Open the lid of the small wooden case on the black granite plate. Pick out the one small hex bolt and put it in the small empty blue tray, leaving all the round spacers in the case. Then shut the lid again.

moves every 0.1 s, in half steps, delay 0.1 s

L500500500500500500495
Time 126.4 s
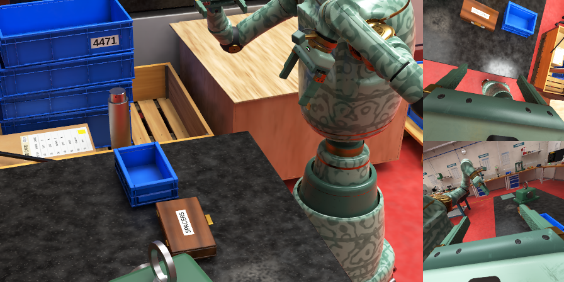C532 R510688732529507404404501471110e518745815 L551704641457590498468487594110e628692610

L489512492503492501500
L472530481507478505493
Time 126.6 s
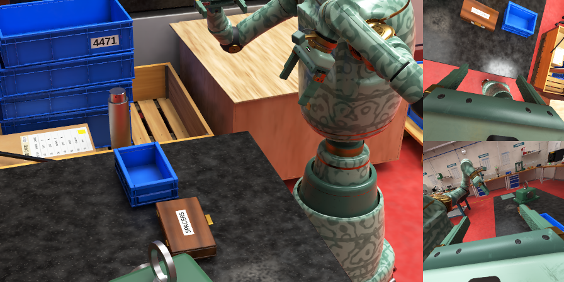C532 R510688732529507404404501471110e518745815 L550705640457590498466486593105e628692610

L460544472510466506500
R503498501 L455550467511462508495
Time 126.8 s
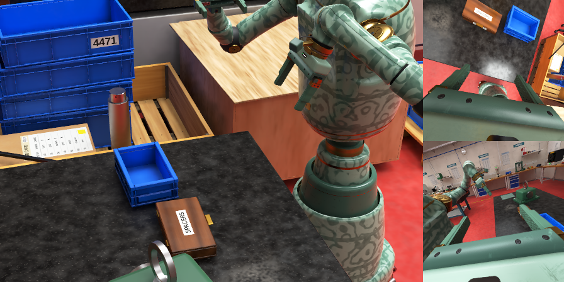C532 R510688732529507404404501471110e518745815 L546709637455589496456482588099e628693610

L452552467511462508500
L454552466511462508495
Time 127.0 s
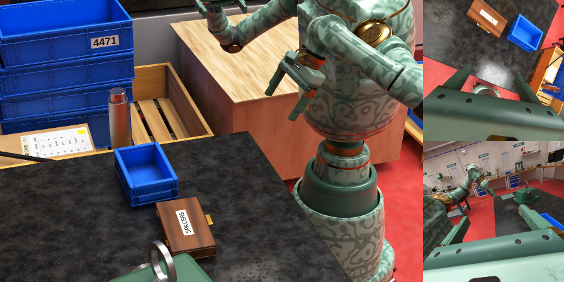C532 R510688733529507404404501471110e518745815 L541715634454589493445477580094e627694610

L453552468511462508500
L453552468511462508494
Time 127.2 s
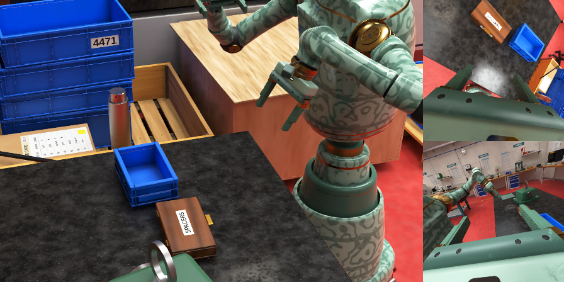C532 R510688733529507404404501471110e518745815 L536721630453588491435472571089e625697610

L452552467511462508500
L454552466511462508495
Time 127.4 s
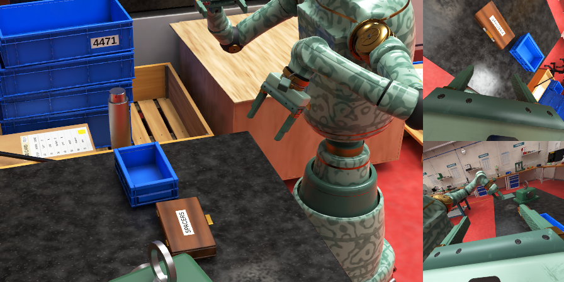C532 R510688733529507404404501471110e518745815 L531726627452587488426468560083e622701610

L454552466511462508500
L452552467511462508494
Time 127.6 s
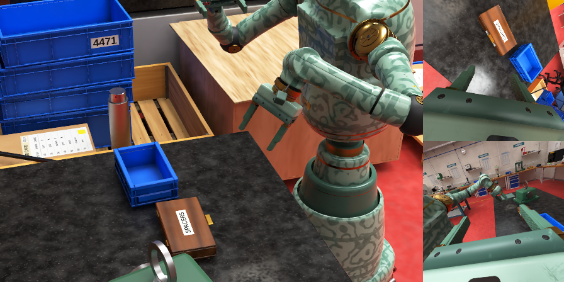C532 R510688732529507404404501471110e518745815 L526732623452586485420464547078e618705610

L453554468511462508500
L455552467509462509495
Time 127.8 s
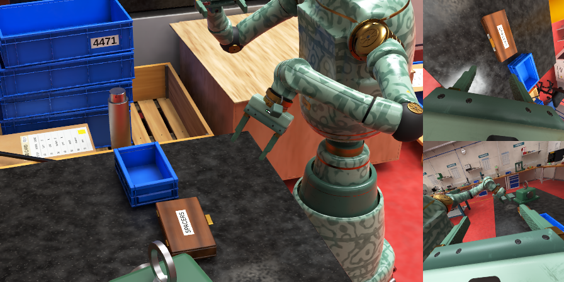C532 R510688732529507404404501471110e518745815 L521738619452586482415460534072e614710610

L455552467511462508500
L455552467511462508494
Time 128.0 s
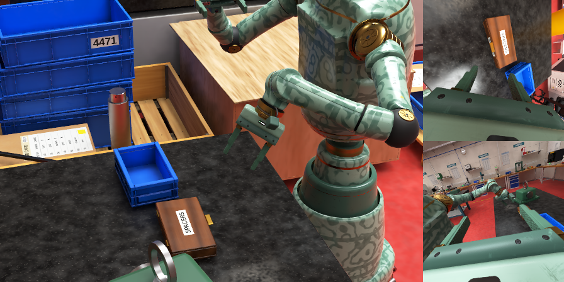C532 R510688733529507404404501471110e518745815 L516744616453586479412457521067e610714611

L454552466511462508500e461532512
L455552467511462508496e461522512
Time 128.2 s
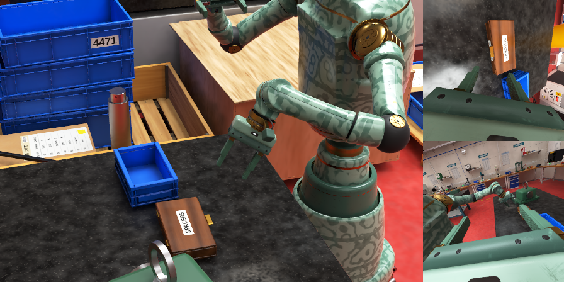C532 R510688732529507404404501471110e518745815 L511749612454586477411454506061e606718613

L458550468509462509500e462512509
L462546471508466507500e464506508
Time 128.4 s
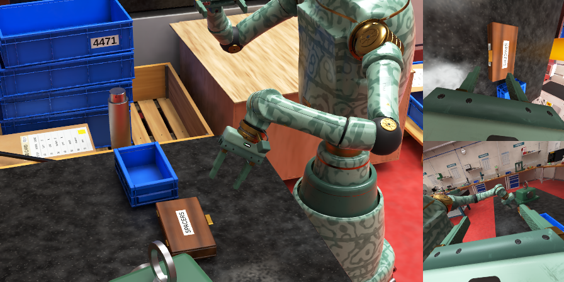C532 R510688732529507404404501471110e518745815 L507755609455585474413452492057e602719614

L470534478507474505500e470504507
L481520485505484504500
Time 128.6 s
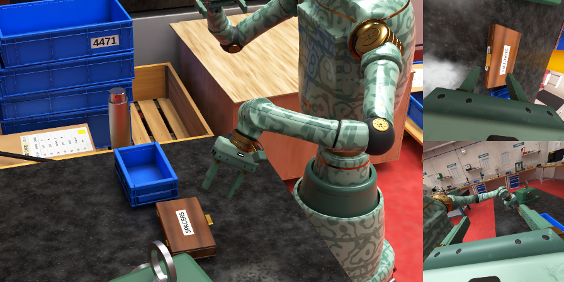C532 R510688732529507404404501471110e518745815 L503759606457586472415451482057e599720615

L492508493502492504500
hold
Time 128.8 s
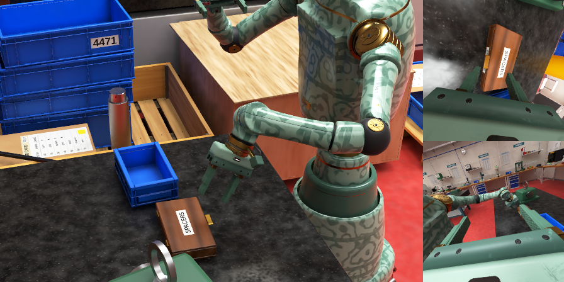C532 R510688732529507404404501471110e518745815 L502760605457585471416450479057e598721615

hold
hold
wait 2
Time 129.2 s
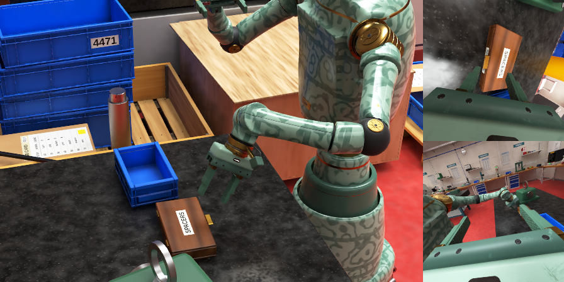C532 R510688732529507404404501471110e518745815 L502760606456585471416450479057e598721615

L501498502
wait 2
L499502498
L493520495e492502502
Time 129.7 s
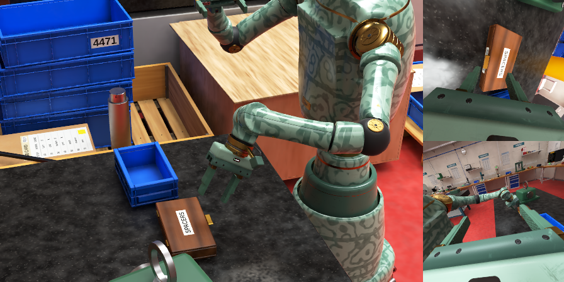C532 R510688733529507404404501471110e518745815 L502760605456585471416450479057e598721615

L484538491500498500500e484504504
L477548487
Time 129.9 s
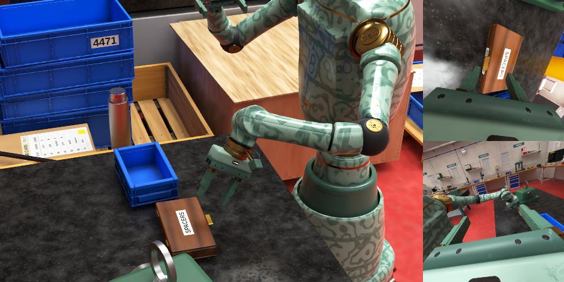C532 R510688733529507404404501471110e518745815 L500765604457585471416450478057e596721616

L477546487
L483540489
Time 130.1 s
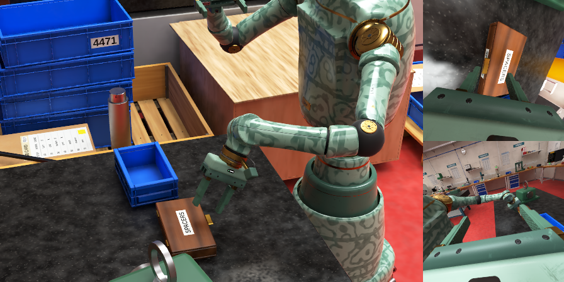C532 R510688732529507404404501471110e518745815 L497770603457585471416450478057e594723617

L486530491
L489524492
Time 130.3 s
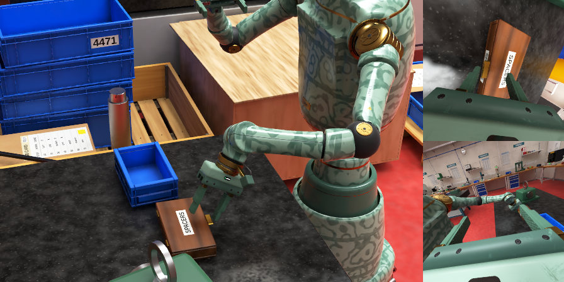C532 R510688732529507404404501471110e518745815 L496773602457585471416450478057e592725618

L492514493e490498503
L491486496e491480496
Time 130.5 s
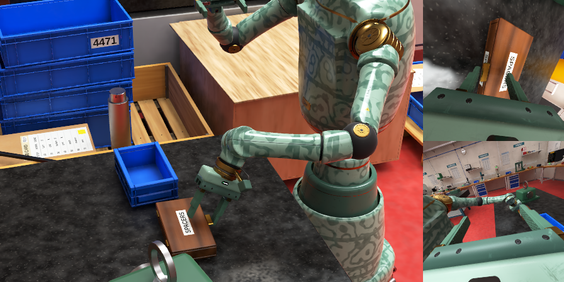C532 R510688732529507404404501471110e518745815 L495776601457585471416450478057e591725619

L489456497498498501500e489472492
L485434497
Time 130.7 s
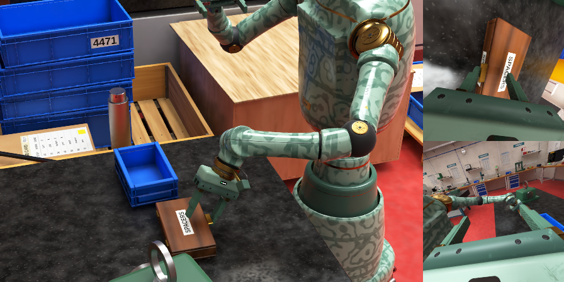C532 R510688732529507404404501471110e518745815 L494771601457585470416450477057e590722618

L476422493496500500500e475462495
L463420490496498500500e462454500
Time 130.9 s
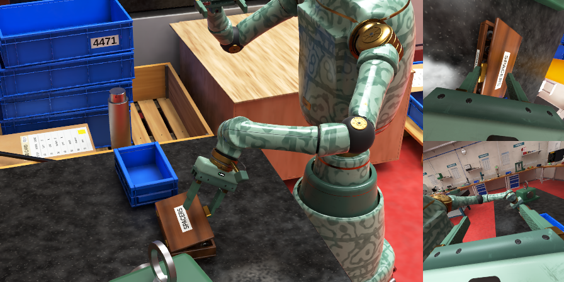C532 R510688732529507404404501471110e518745815 L491763600457585469416450478057e587718617

L453424489e451452506
L445434486498498501500e443450512
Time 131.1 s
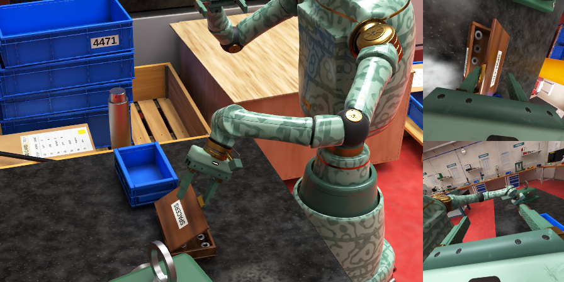C532 R510688733529507404404501471110e518745815 L486756599457585468417449478057e582713618

L436442482496498502500e437452523
L428456480495498503500e424458536
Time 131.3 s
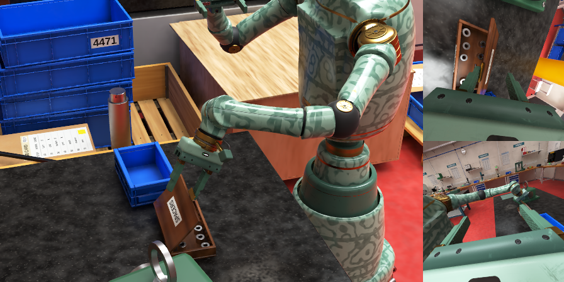C532 R510688732529507404404501471110e518745815 L479750597457584467417449478057e575708620

L425470479e417462549
L431484481496498502500
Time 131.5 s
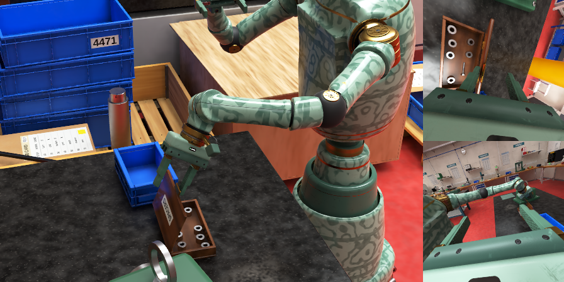C532 R510688732529507404404501471110e518745815 L471746595457584466417449478057e566704625

L441496484495498503500
L463504490
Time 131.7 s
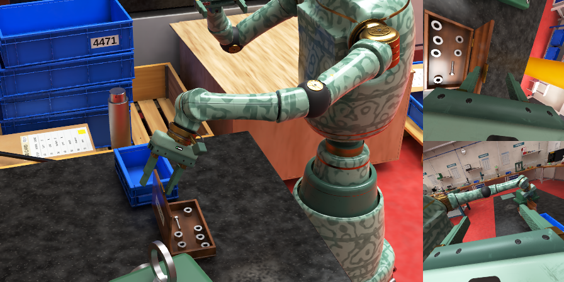C532 R510688732529507404404501471110e518745815 L465746593457583464418448478057e558702632

L483502498
L506486511
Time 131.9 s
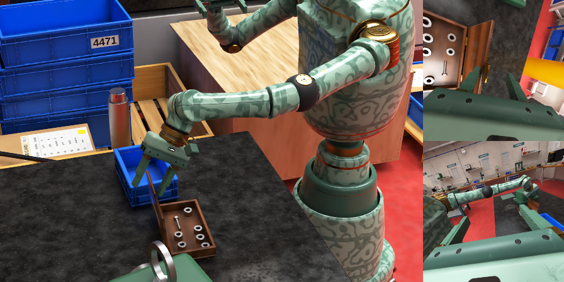C532 R510688733529507404404501471110e518745815 L462746592457583464418447478057e555701636

L523470526496500497500
L532478535489504488500
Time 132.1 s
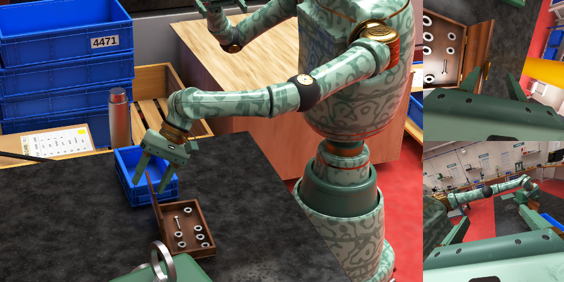C532 R510688732529507404404501471110e518745815 L464743595457582463417448479057e559701632

L533494541483506477500e517478484
L534508545479506473500e505468493
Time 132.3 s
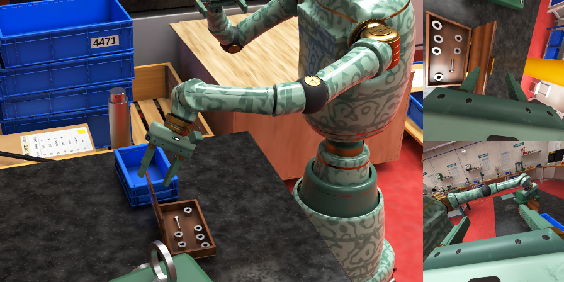C532 R510688732529507404404501471110e518745815 L468742599462583459413453484057e561699630

L537518548479506473500e498466496
L538528550480506472500e497474504
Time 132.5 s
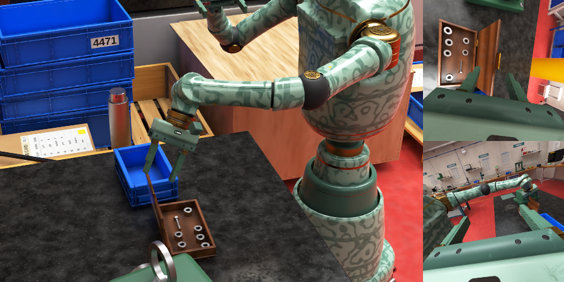C532 R510688733529507404404501471110e518745815 L471744604469582452409460490057e561695629

L539536552480506472500e490478510
L536540549480508472500e480478518
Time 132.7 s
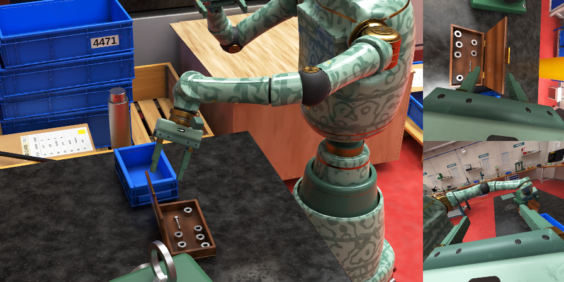C532 R510688732529507404404501471110e518745815 L475747609476581447405469495057e560693630

L532540542479508470500e474476528
L531542540478506471500
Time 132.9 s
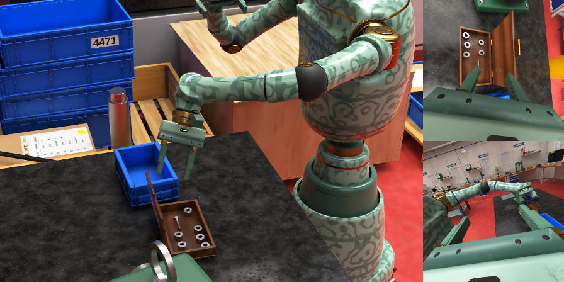C532 R510688732529507404404501471110e518745815 L479752614482579441402478500057e558690632

L531544540479506473500
L527542538482506475500
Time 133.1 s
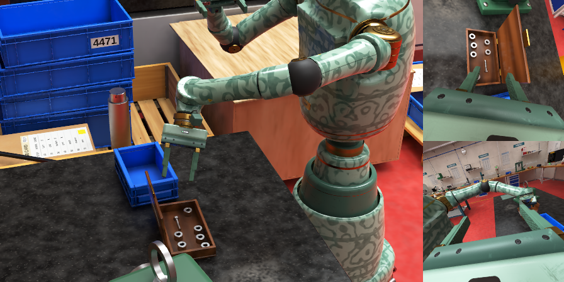C532 R510688733529507404404501471110e518745815 L482757618489575435401488504057e555691636

L522534532485504481500
L514524522491502487500
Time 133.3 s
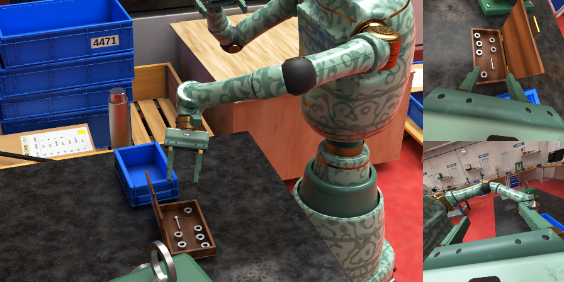C532 R510688732529507404404501471110e518745815 L484760621493572431400496506057e552692639

L509514513495502491500
hold
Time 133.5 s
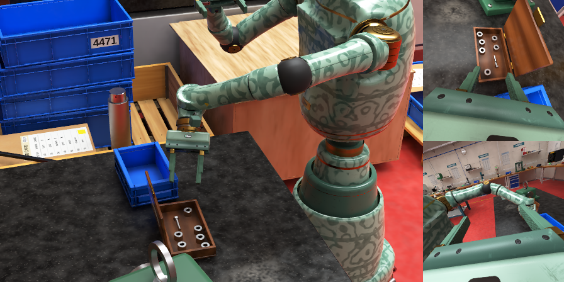C532 R510688733529507404404501471110e518745815 L485762623495571430400499507057e551693640

hold
hold
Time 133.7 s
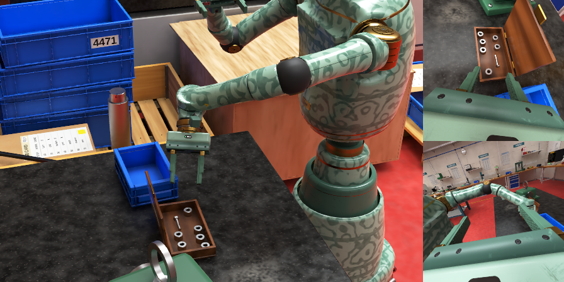C532 R510688732529507404404501471110e518745815 L485762623495571430400500507057e551693640

L497516477509500500485
L492534452518500499467
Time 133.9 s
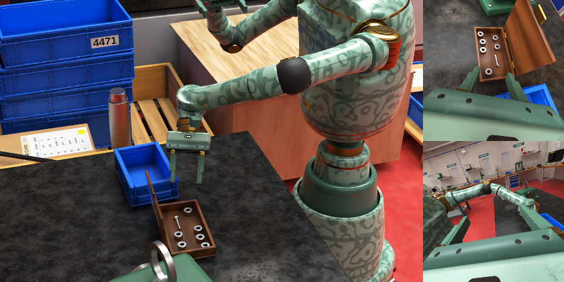C532 R510688733529507404404501471110e518745815 L485764621495572431400500507049e551694640

L490548435524502498500
L486550432524502498500
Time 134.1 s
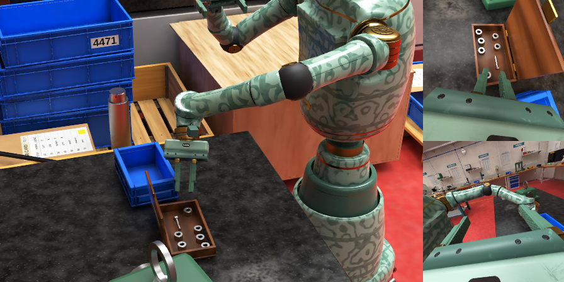C532 R510688732529507404404501471110e518745815 L484769615496578438400500507024e553698638

L488546443520502499500
L493540458514502501500
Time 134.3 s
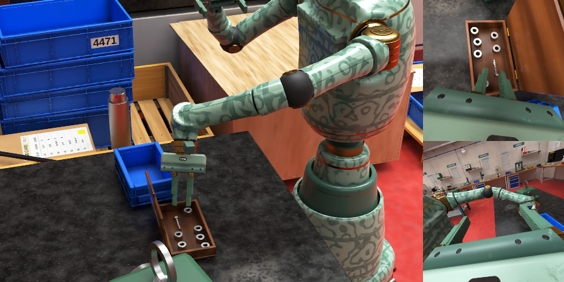C532 R510688732529507404404501471110e518745815 L482774608496583444400501508024e552703639

L496536472508502502500
L499532480
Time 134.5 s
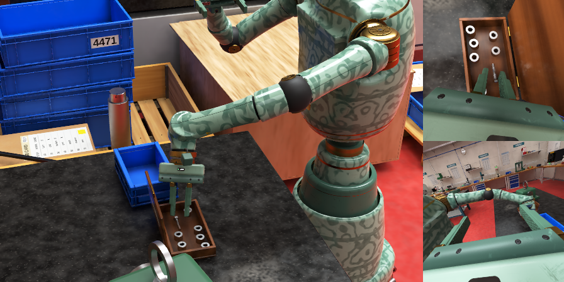C532 R510688733529507404404501471110e518745815 L482778605496585447400500508024e552706640

L499524489
L499514494
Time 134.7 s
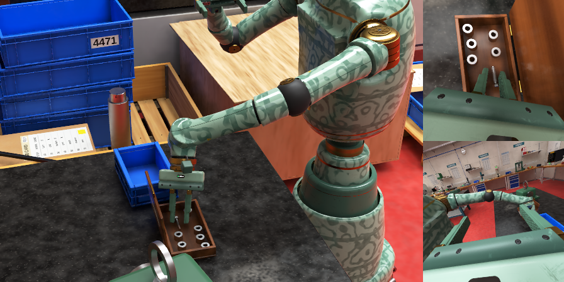C532 R510688732529507404404501471110e518745815 L482781604496585447400500508024e552708641

L499506498
hold
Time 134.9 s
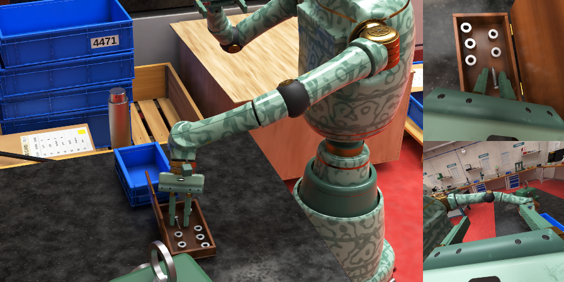C532 R510688733529507404404501471110e518745815 L481781604495585447400500508024e551709642

L502502499500500500476
hold
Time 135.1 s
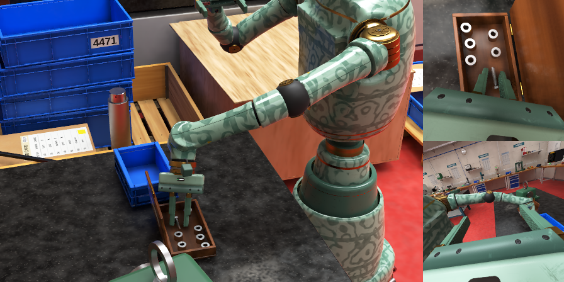C532 R510688733529507404404501471110e518745815 L481781604495585447400500508011e551709642

hold
hold
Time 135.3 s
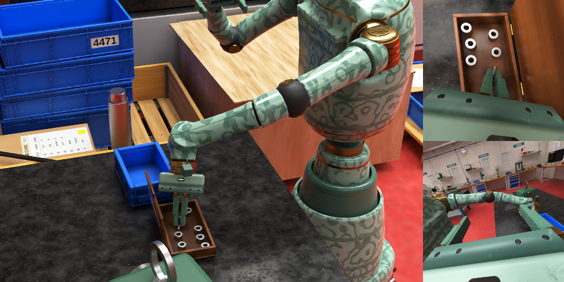C532 R510688733529507404404501471110e518745815 L482781604495585447400500508006e551709642

L500490504
L502468512
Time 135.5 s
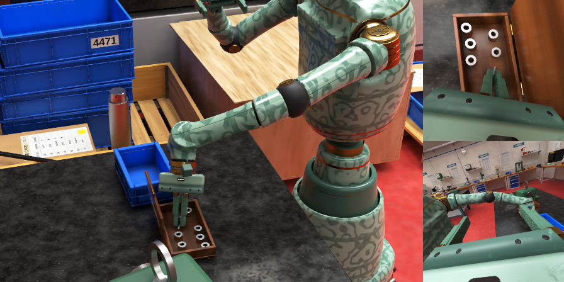C532 R510688733529507404404501471110e518745815 L481781604495585447400500508006e552709641

L503446519
L505434522
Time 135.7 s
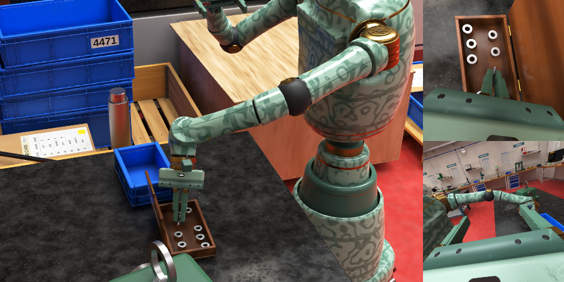C532 R510688732529507404404501471110e518745815 L482776606495585447400499509006e553704638

L504438520
R500500500 L501452515
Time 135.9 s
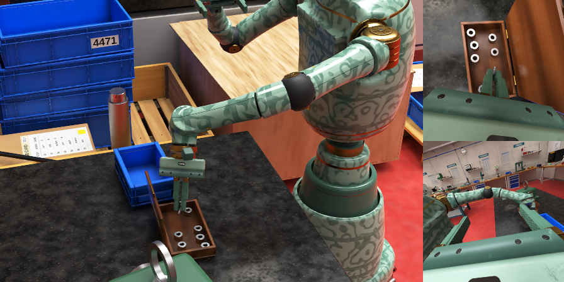C532 R510688733529507404404501471110e518745815 L482769608495585447400499509006e554700637

L501472511
L502486504
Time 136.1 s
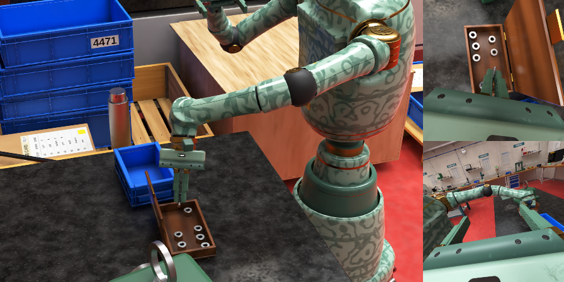C532 R510688732529507404404501471110e518745815 L482766609495585447400500509006e554697636

hold
hold
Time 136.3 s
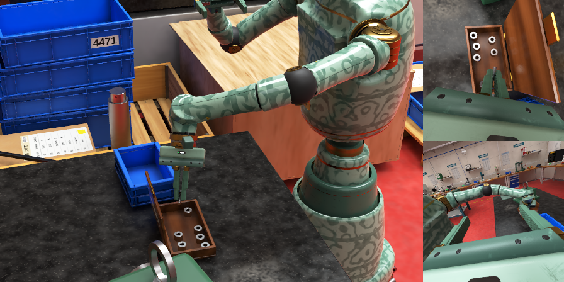C532 R510688732529507404404501471110e518745815 L482765609495585447400500508006e554697636

hold
L487488523502516499500
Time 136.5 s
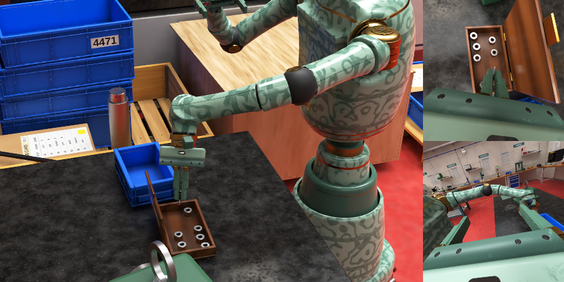C532 R510688732529507404404501471110e518745815 L482765609495585447400500508006e554697636

L475476546502530499500
L467470557502536499500
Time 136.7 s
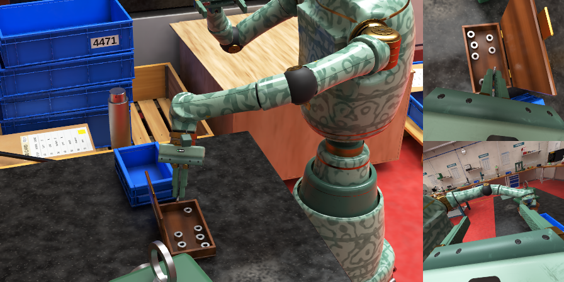C532 R510688732529507404404501471110e518745815 L479763614490585448402500519006e554695636

L468474558502538499500
L466478559502540499500
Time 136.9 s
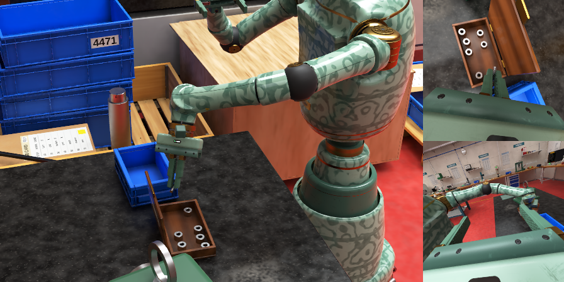C532 R510688733529507404404501471110e518745815 L476760620483585451405500533006e554694636

L468480558502538499500
L468484558502538499500
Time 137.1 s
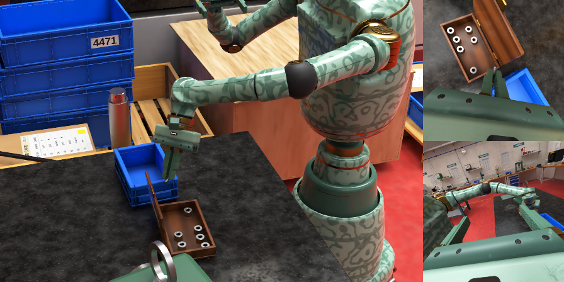C532 R510688732529507404404501471110e518745815 L472758626477586454411501546006e554692637

L468488558502538499500
L467490561502538499500
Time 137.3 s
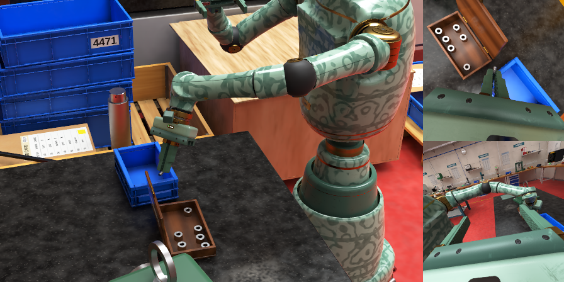C532 R510688732529507404404501471110e518745815 L469757632471586458419501558006e553692638

L468492558502538499500
L468496558502540499500
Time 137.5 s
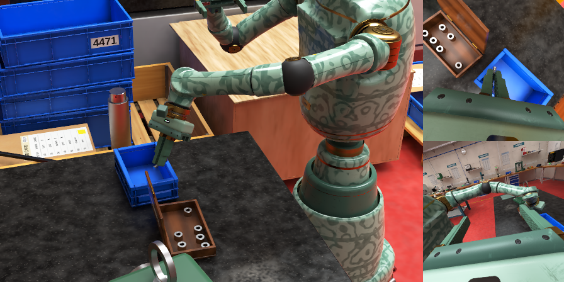C532 R510688732529507404404501471110e518745815 L465756639466587463427501569006e552692639

L471500559502538499500
L471502556502536499500
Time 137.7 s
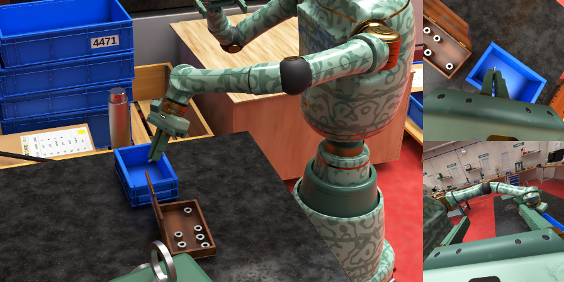C532 R510688732529507404404501471110e518745815 L462756645462587469438501579006e551693641

L475504550502532499500
L481502537502524499500
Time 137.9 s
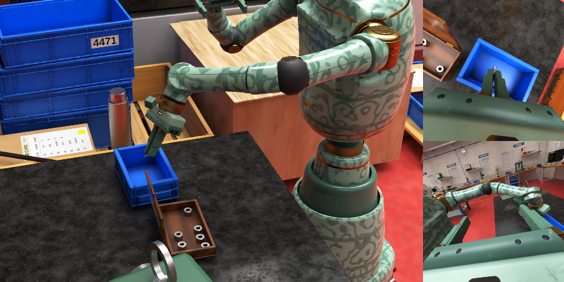C532 R510688732529507404404501471110e518745815 L459757651459587474448501586006e549694642

L489500522501514502500
L497500511501506502500
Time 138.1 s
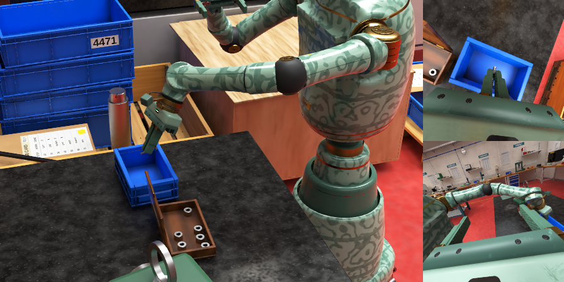C532 R510688733529507404404501471110e518745815 L457757653457587477453500588006e549694643

L501500502500502500500
L502500499
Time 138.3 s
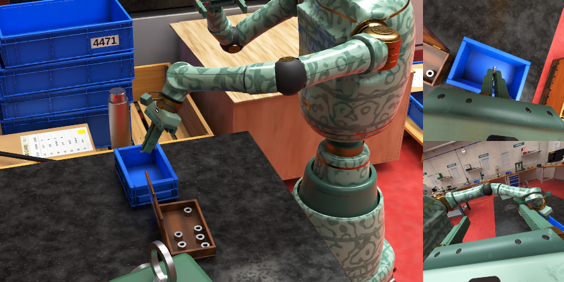C532 R510688732529507404404501471110e518745815 L457757654457587478454500589006e549694643

hold
hold
hold
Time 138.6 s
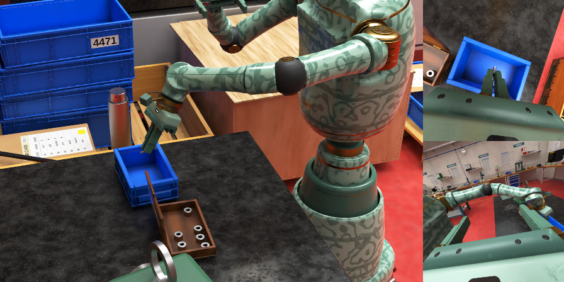C532 R510688732529507404404501471110e518745815 L457757653457587478454500589006e549694643

L499520498500514500500
L498542496500528500500
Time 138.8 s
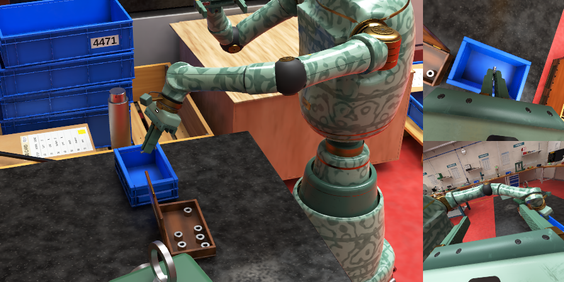C532 R510688733529507404404501471110e518745815 L457759653456588479457500591006e549695643

L499554494500534500500
L498552496500532500500
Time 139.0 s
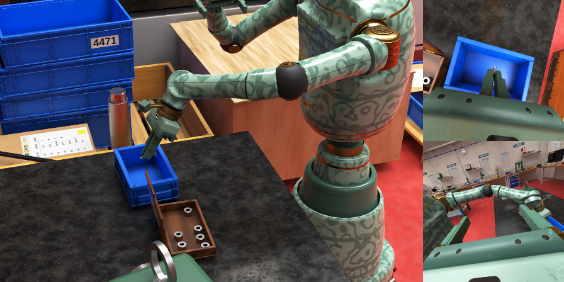C532 R510688732529507404404501471110e518745815 L457765653454588485469500595006e550699641

L496552497500522500500
L496552497
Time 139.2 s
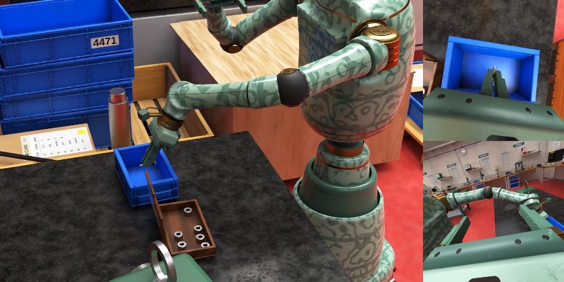C532 R510688732529507404404501471110e518745815 L456770653453588489478500598006e550703642

L494550497
L494544497
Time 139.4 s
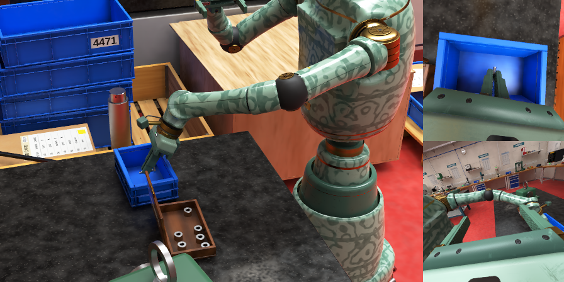C532 R510688732529507404404501471110e518745815 L456776652453588490478500598006e550707643

L496532500
L500518500499500503516
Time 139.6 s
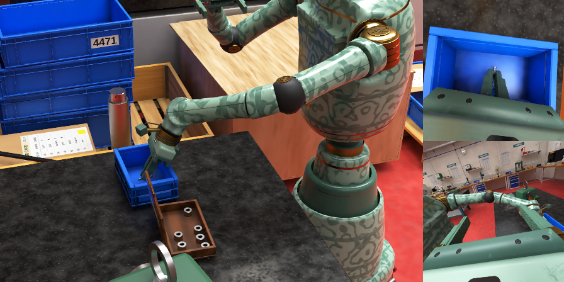C532 R510688732529507404404501471110e518745815 L455780652453588490478500598006e549709645

L500506500
L502500499500500500500
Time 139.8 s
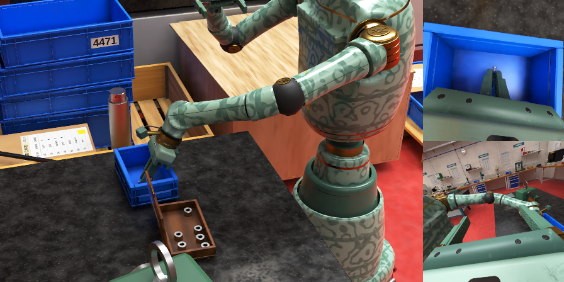C532 R510688732529507404404501471110e518745815 L455781652452587489479500598022e549710645

hold
hold
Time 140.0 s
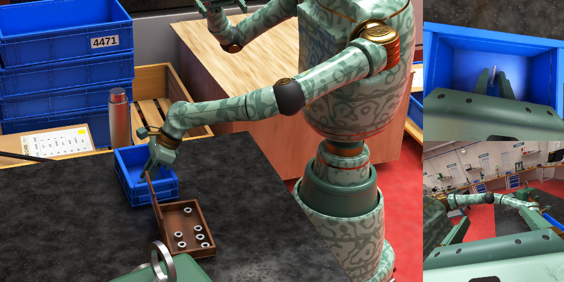C532 R510688732529507404404501471110e518745815 L455781652453587490479500598022e549710645

hold
L505464502
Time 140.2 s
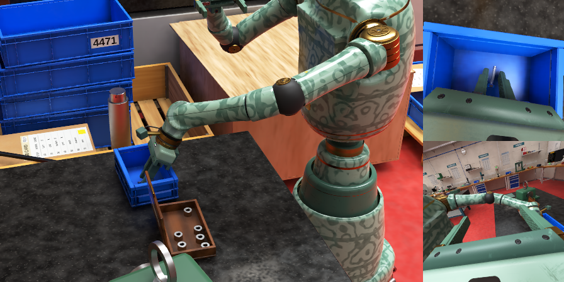C532 R510688732529507404404501471110e518745815 L455781652453587490479500598022e549710645

L511428503500498500500
L514404501505486504500
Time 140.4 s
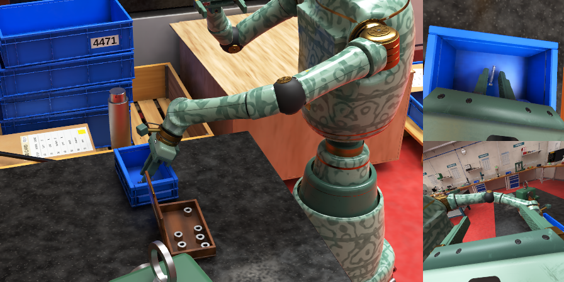C532 R510688732529507404404501471110e518745815 L456774652452587489478500598022e550705642

L516400500511474508500
L517410489514468509500
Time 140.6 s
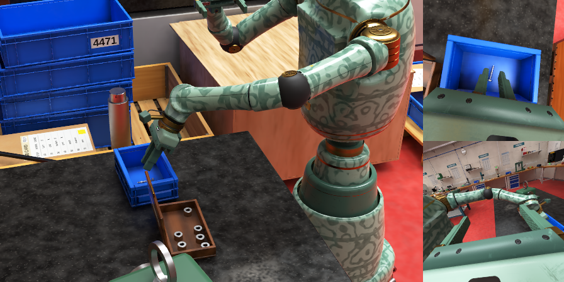C532 R510688733529507404404501471110e518745815 L457763652451586488469496595022e552699638

L517428477515466508503
L516452466515464508500e519474476
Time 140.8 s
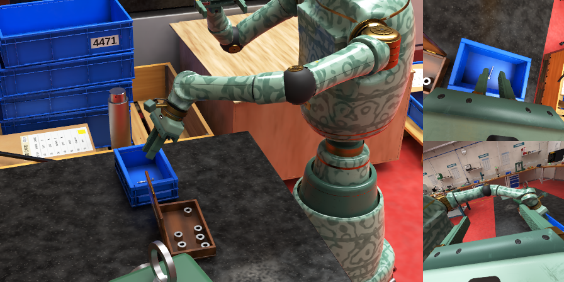C532 R510688733529507404404501471110e518745815 L459755650450586486458490590025e555696635

L512468459514464509500e519482481
L513478452514464509500
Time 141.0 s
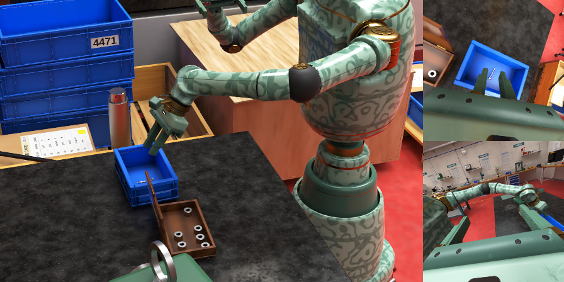C532 R510688732529507404404501471110e518745815 L460752646449585484447484583025e557694633

L514482449514464509500
L516486446514464509500
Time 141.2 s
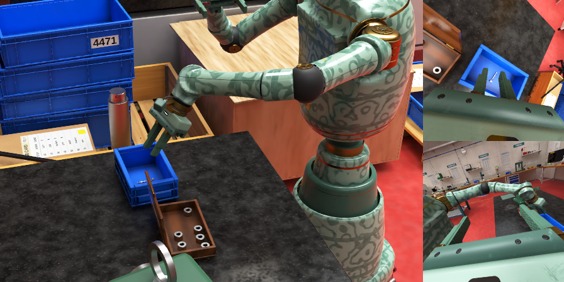C532 R510688733529507404404501471110e518745815 L462750640449584481437478574025e559693631

L514484447515464510503
L514484447515464510500
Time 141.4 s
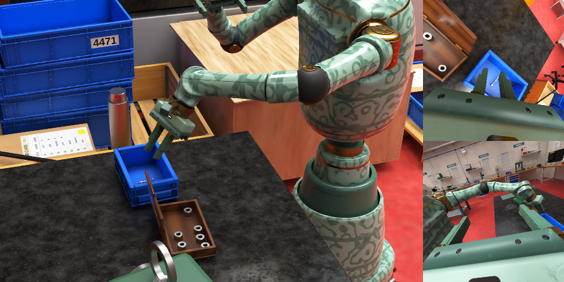C532 R510688732529507404404501471110e518745815 L463748634449583479428472564028e562693629

L514484447514464509500
L514484447514464509500
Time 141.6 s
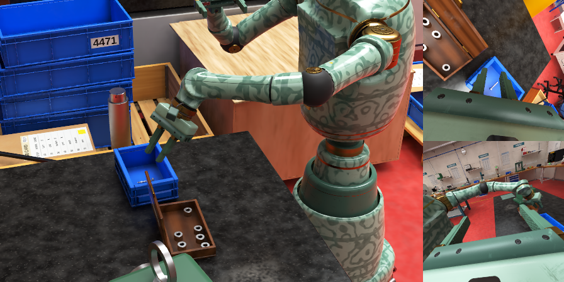C532 R510688732529507404404501471110e518745815 L465747629449583477421466552028e564694627

L514486447512464509503
L516486446512464509500
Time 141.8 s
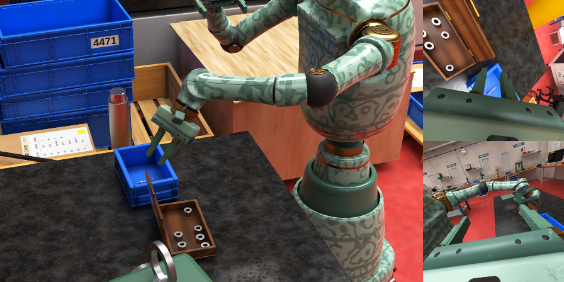C532 R510688732529507404404501471110e518745815 L466745623450582474416461539031e565694625

L516484446514464509500
L516484446514464509500
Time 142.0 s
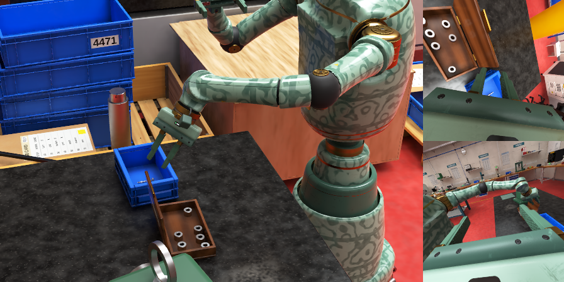C532 R510688732529507404404501471110e518745815 L468744617451582471413457526031e567694624

L514484447514464509503
L515484449514464509500
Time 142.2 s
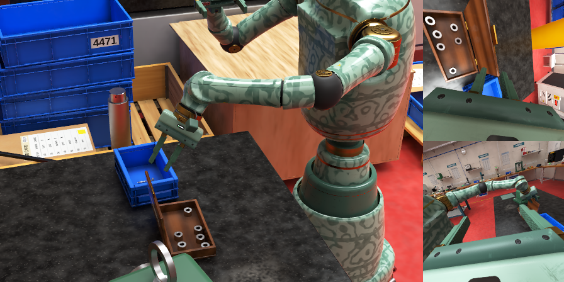C532 R510688732529507404404501471110e518745815 L469742611452582469412453511034e568694624

L515484449512464509500
L516484450512466509500
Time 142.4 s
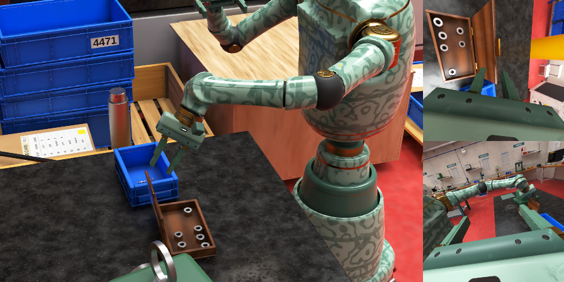C532 R510688732529507404404501471110e518745815 L471741606454582467413450497034e569693623

L515488456512470509500
L510490467508478507500
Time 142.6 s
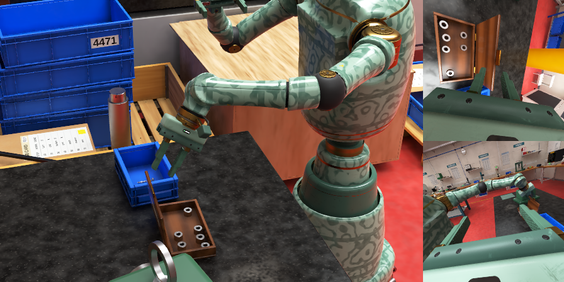C532 R510688732529507404404501471110e518745815 L472740601455582465416448485034e570693622

L506494481504488503500
hold
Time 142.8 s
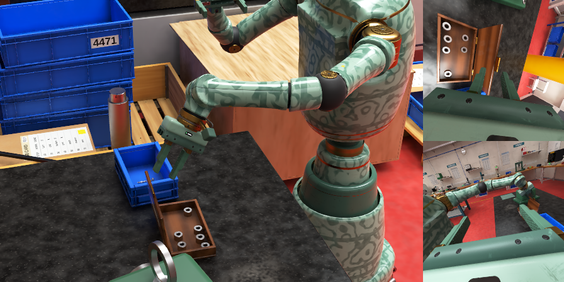C532 R510688732529507404404501471110e518745815 L473739598456582465418447480034e570693622

L500498500500498500500
hold
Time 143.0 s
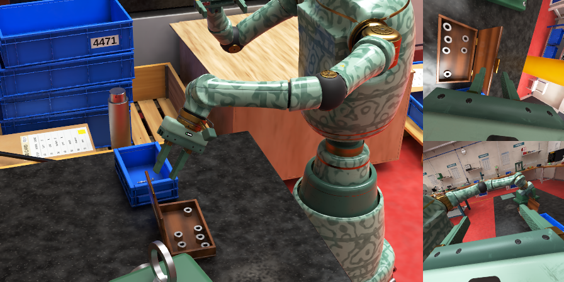C532 R510688732529507404404501471110e518745815 L473739598456583464418447479034e569693622

hold
hold
L488516491500498500500
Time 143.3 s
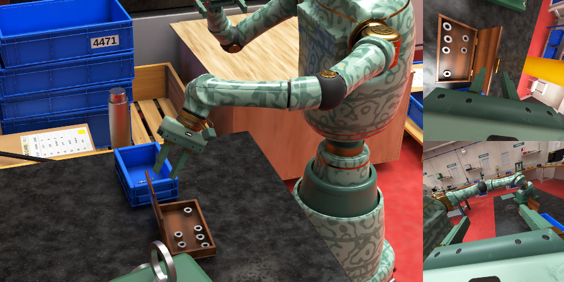C532 R510688732529507404404501471110e518745815 L473739598456583464418447479034e569693623

L477532483
L474538482500498500500
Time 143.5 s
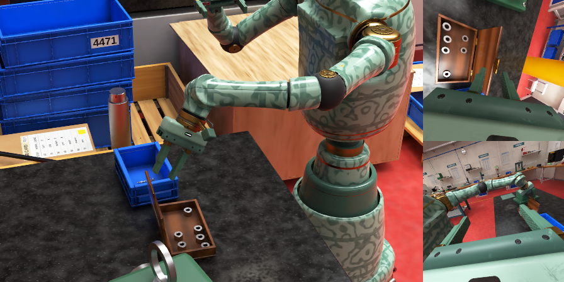C532 R510688733529507404404501471110e518745815 L471741597457583464418447478034e566695625

L480532484
L486526487
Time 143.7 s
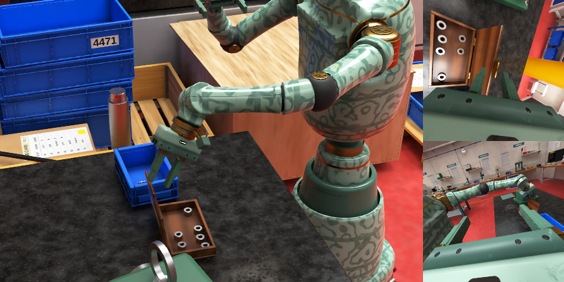C532 R510688732529507404404501471110e518745815 L468745595457583464418448478034e563697627

L493520492498500501487
L516508500500500500500
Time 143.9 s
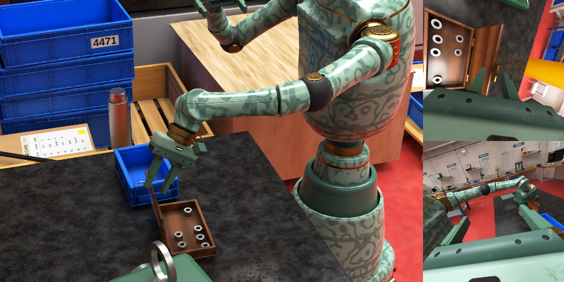C532 R510688732529507404404501471110e518745815 L467748594457583464418447478034e561699629

L544500510502500499496
L569506518504502498500
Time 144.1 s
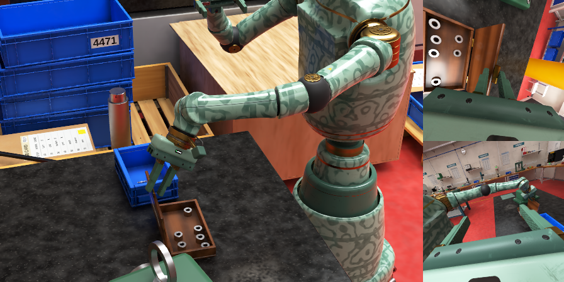C532 R509688733529507404404501471110e518745815 L469748594457583464418448478019e566698625

L579518521504502500511
L578536522504502500500e578504456
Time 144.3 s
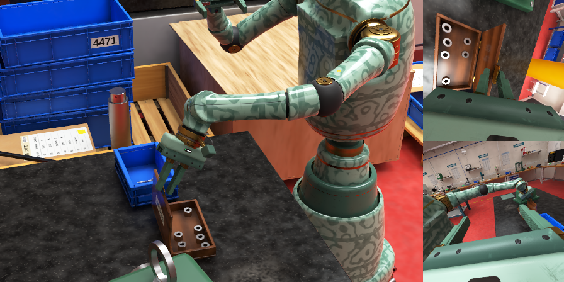C532 R510688732529507404404501471110e518745815 L477749596457583465418448478020e575698619

L569550519505504497525
L553564514505504497500
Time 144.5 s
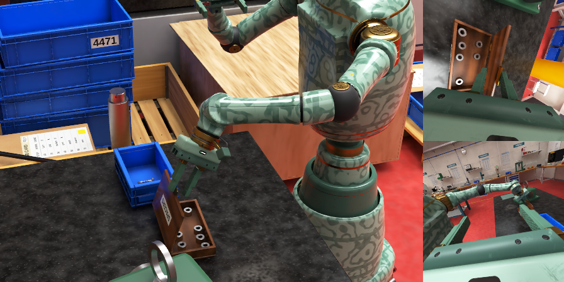C532 R510688732529507404404501471110e518745815 L485754598457583466418448478044e582699616

L540574510
L529572507504502498500
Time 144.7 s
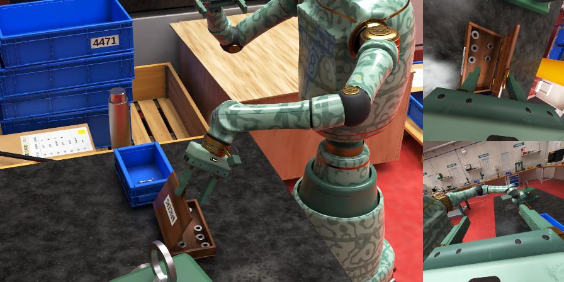C532 R510688733529507404404501471110e518745815 L490761600457584468417449478055e586702614

L519560506
L511538503
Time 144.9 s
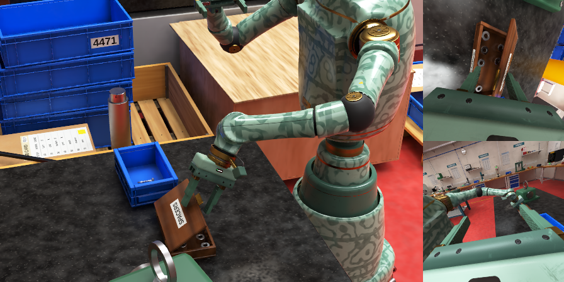C532 R510688732529507404404501471110e518745815 L492768600457585469416450478055e587705614

L505520502
L503510501
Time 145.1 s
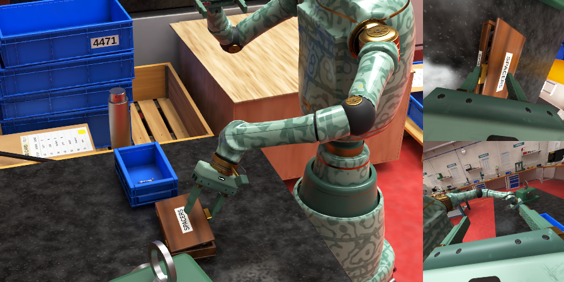C532 R510688732529507404404501471110e518745815 L493772601457585469416450478055e587706614

L501508502503502501500
hold
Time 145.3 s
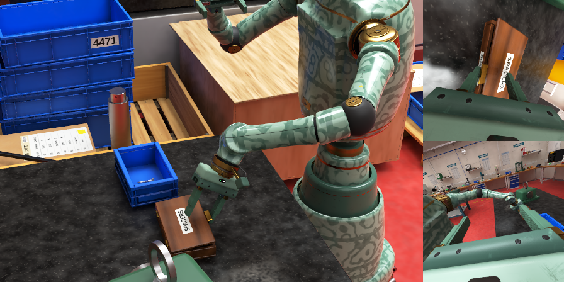C532 R510688732529507404404501471110e518745815 L493773601457585470416450478055e587707614

L502502499500500500500
L502502499
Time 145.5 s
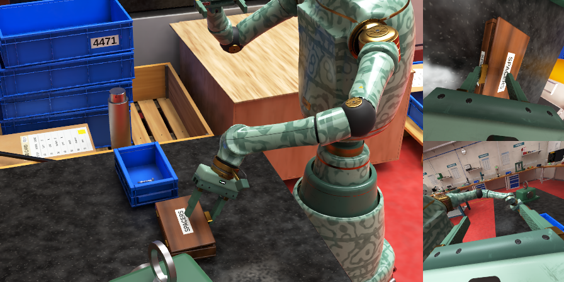C532 R510688732529507404404501471110e518745815 L493773601457585471416450478055e587707614

L500504500
L500504500
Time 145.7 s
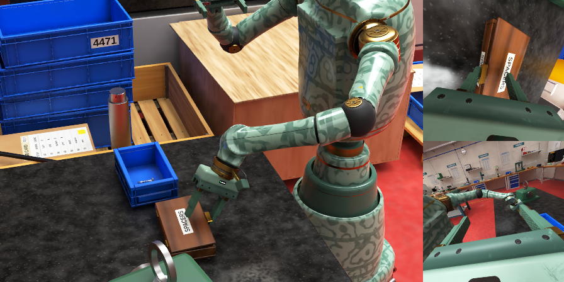C532 R510688732529507404404501471110e518745815 L493774601457585470416450478055e587707615

L500504500
hold
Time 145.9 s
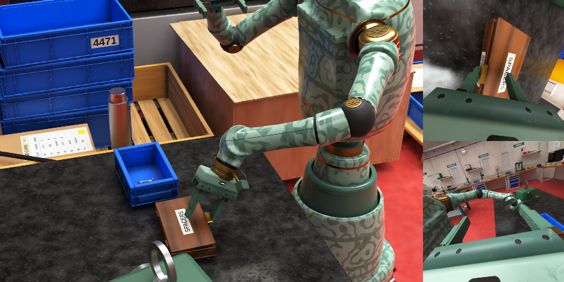C532 R510688732529507404404501471110e518745815 L493775601457585470416450478055e587707615

L500502500
L500502500
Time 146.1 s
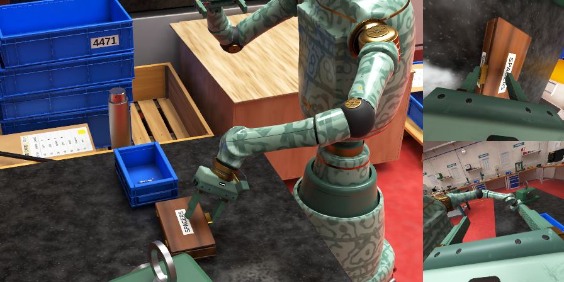C532 R510688732529507404404501471110e518745815 L493775601457585470416450478055e587707615

L501504502
hold
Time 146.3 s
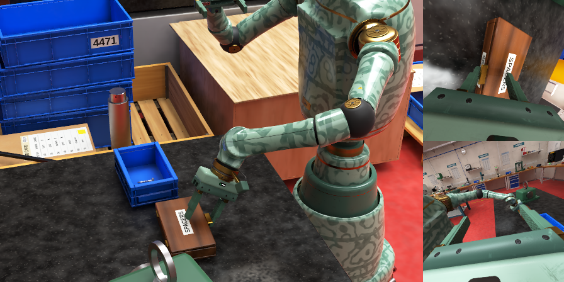C532 R510688732529507404404501471110e518745815 L493775601457585470416450478055e587708615

hold
hold
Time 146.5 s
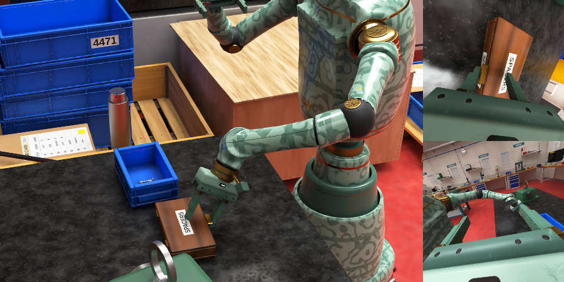C532 R510688732529507404404501471110e518745815 L493776601457585470416450478055e587708615

L515472508
L530444518500500500523
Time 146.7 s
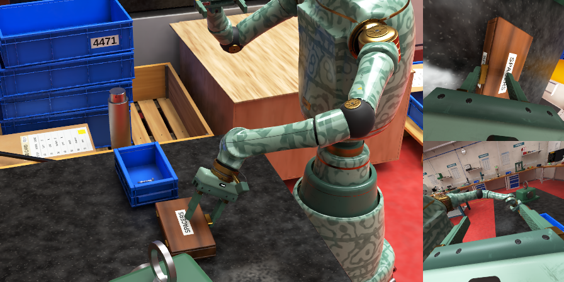C532 R510688732529507404404501471110e518745815 L494775601457585470416450478055e588707614

L534422520
L528410519500500500540
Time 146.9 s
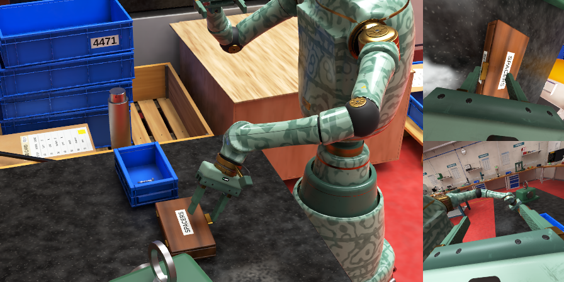C532 R510688732529507404404501471110e518745815 L497768603457585470416450478070e593703612

L524406519502500499521e528456489
L523408517502500499515
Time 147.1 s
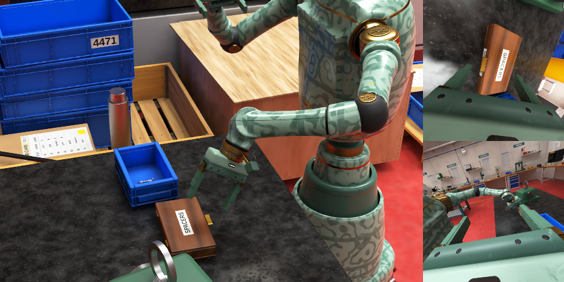C532 R510688732529507404404501471110e518745815 L500758605456585470417449478100e596699611

L518424513
L514448509
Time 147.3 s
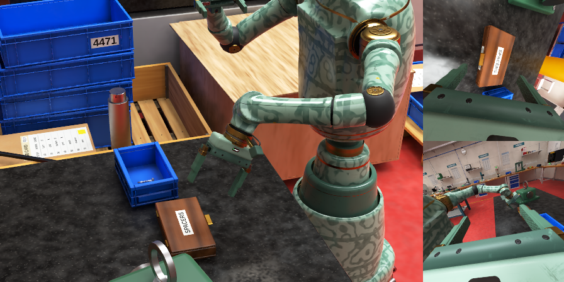C532 R510688732529507404404501471110e518745815 L502749606456585470417449478110e598696610

L507474505
hold
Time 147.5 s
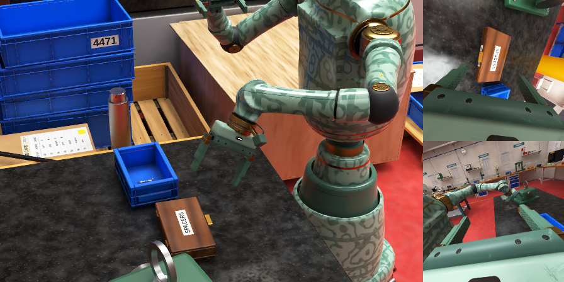C532 R510688732529507404404501471110e518745815 L503744607457585470416450478110e599695610

L500498500
hold
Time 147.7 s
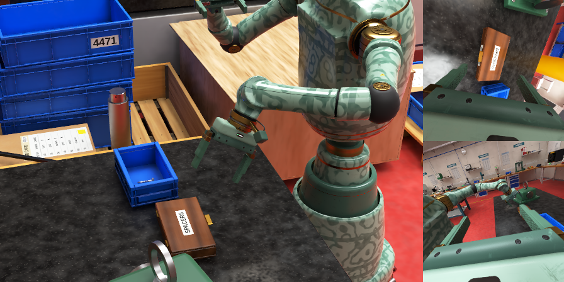C532 R510688732529507404404501471110e518745815 L503744607457585471416450478110e599695610

hold
L501498502
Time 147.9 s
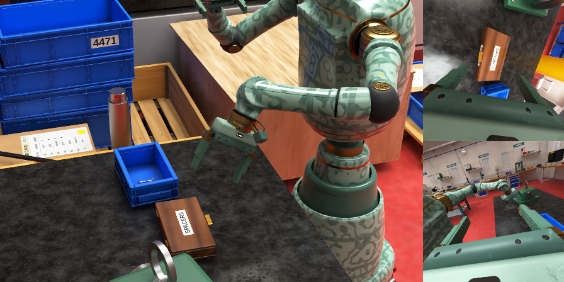C532 R510688732529507404404501471110e518745815 L503744607457585471416450478110e599695610

hold
hold
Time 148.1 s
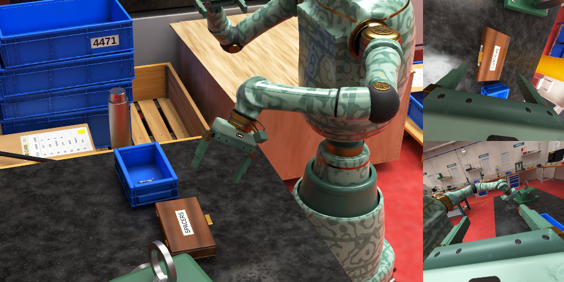C532 R510688732529507404404501471110e518745815 L503744607457585471416450478110e599695610

hold
hold
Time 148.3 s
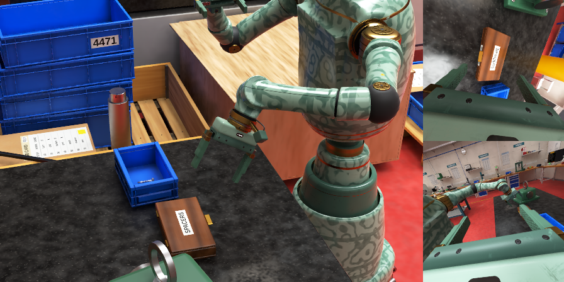C532 R510688732529507404404501471110e518745815 L503744607457585471416450478110e598695610

hold
hold
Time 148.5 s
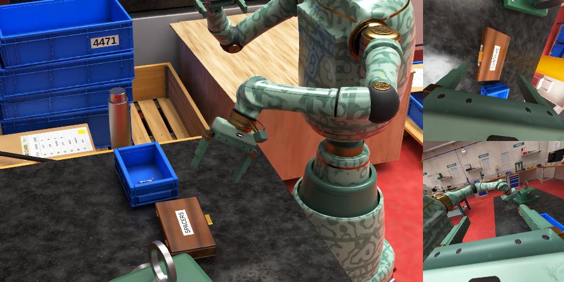C532 R510688732529507404404501471110e518745815 L503744607457585471416450478110e598695610

done
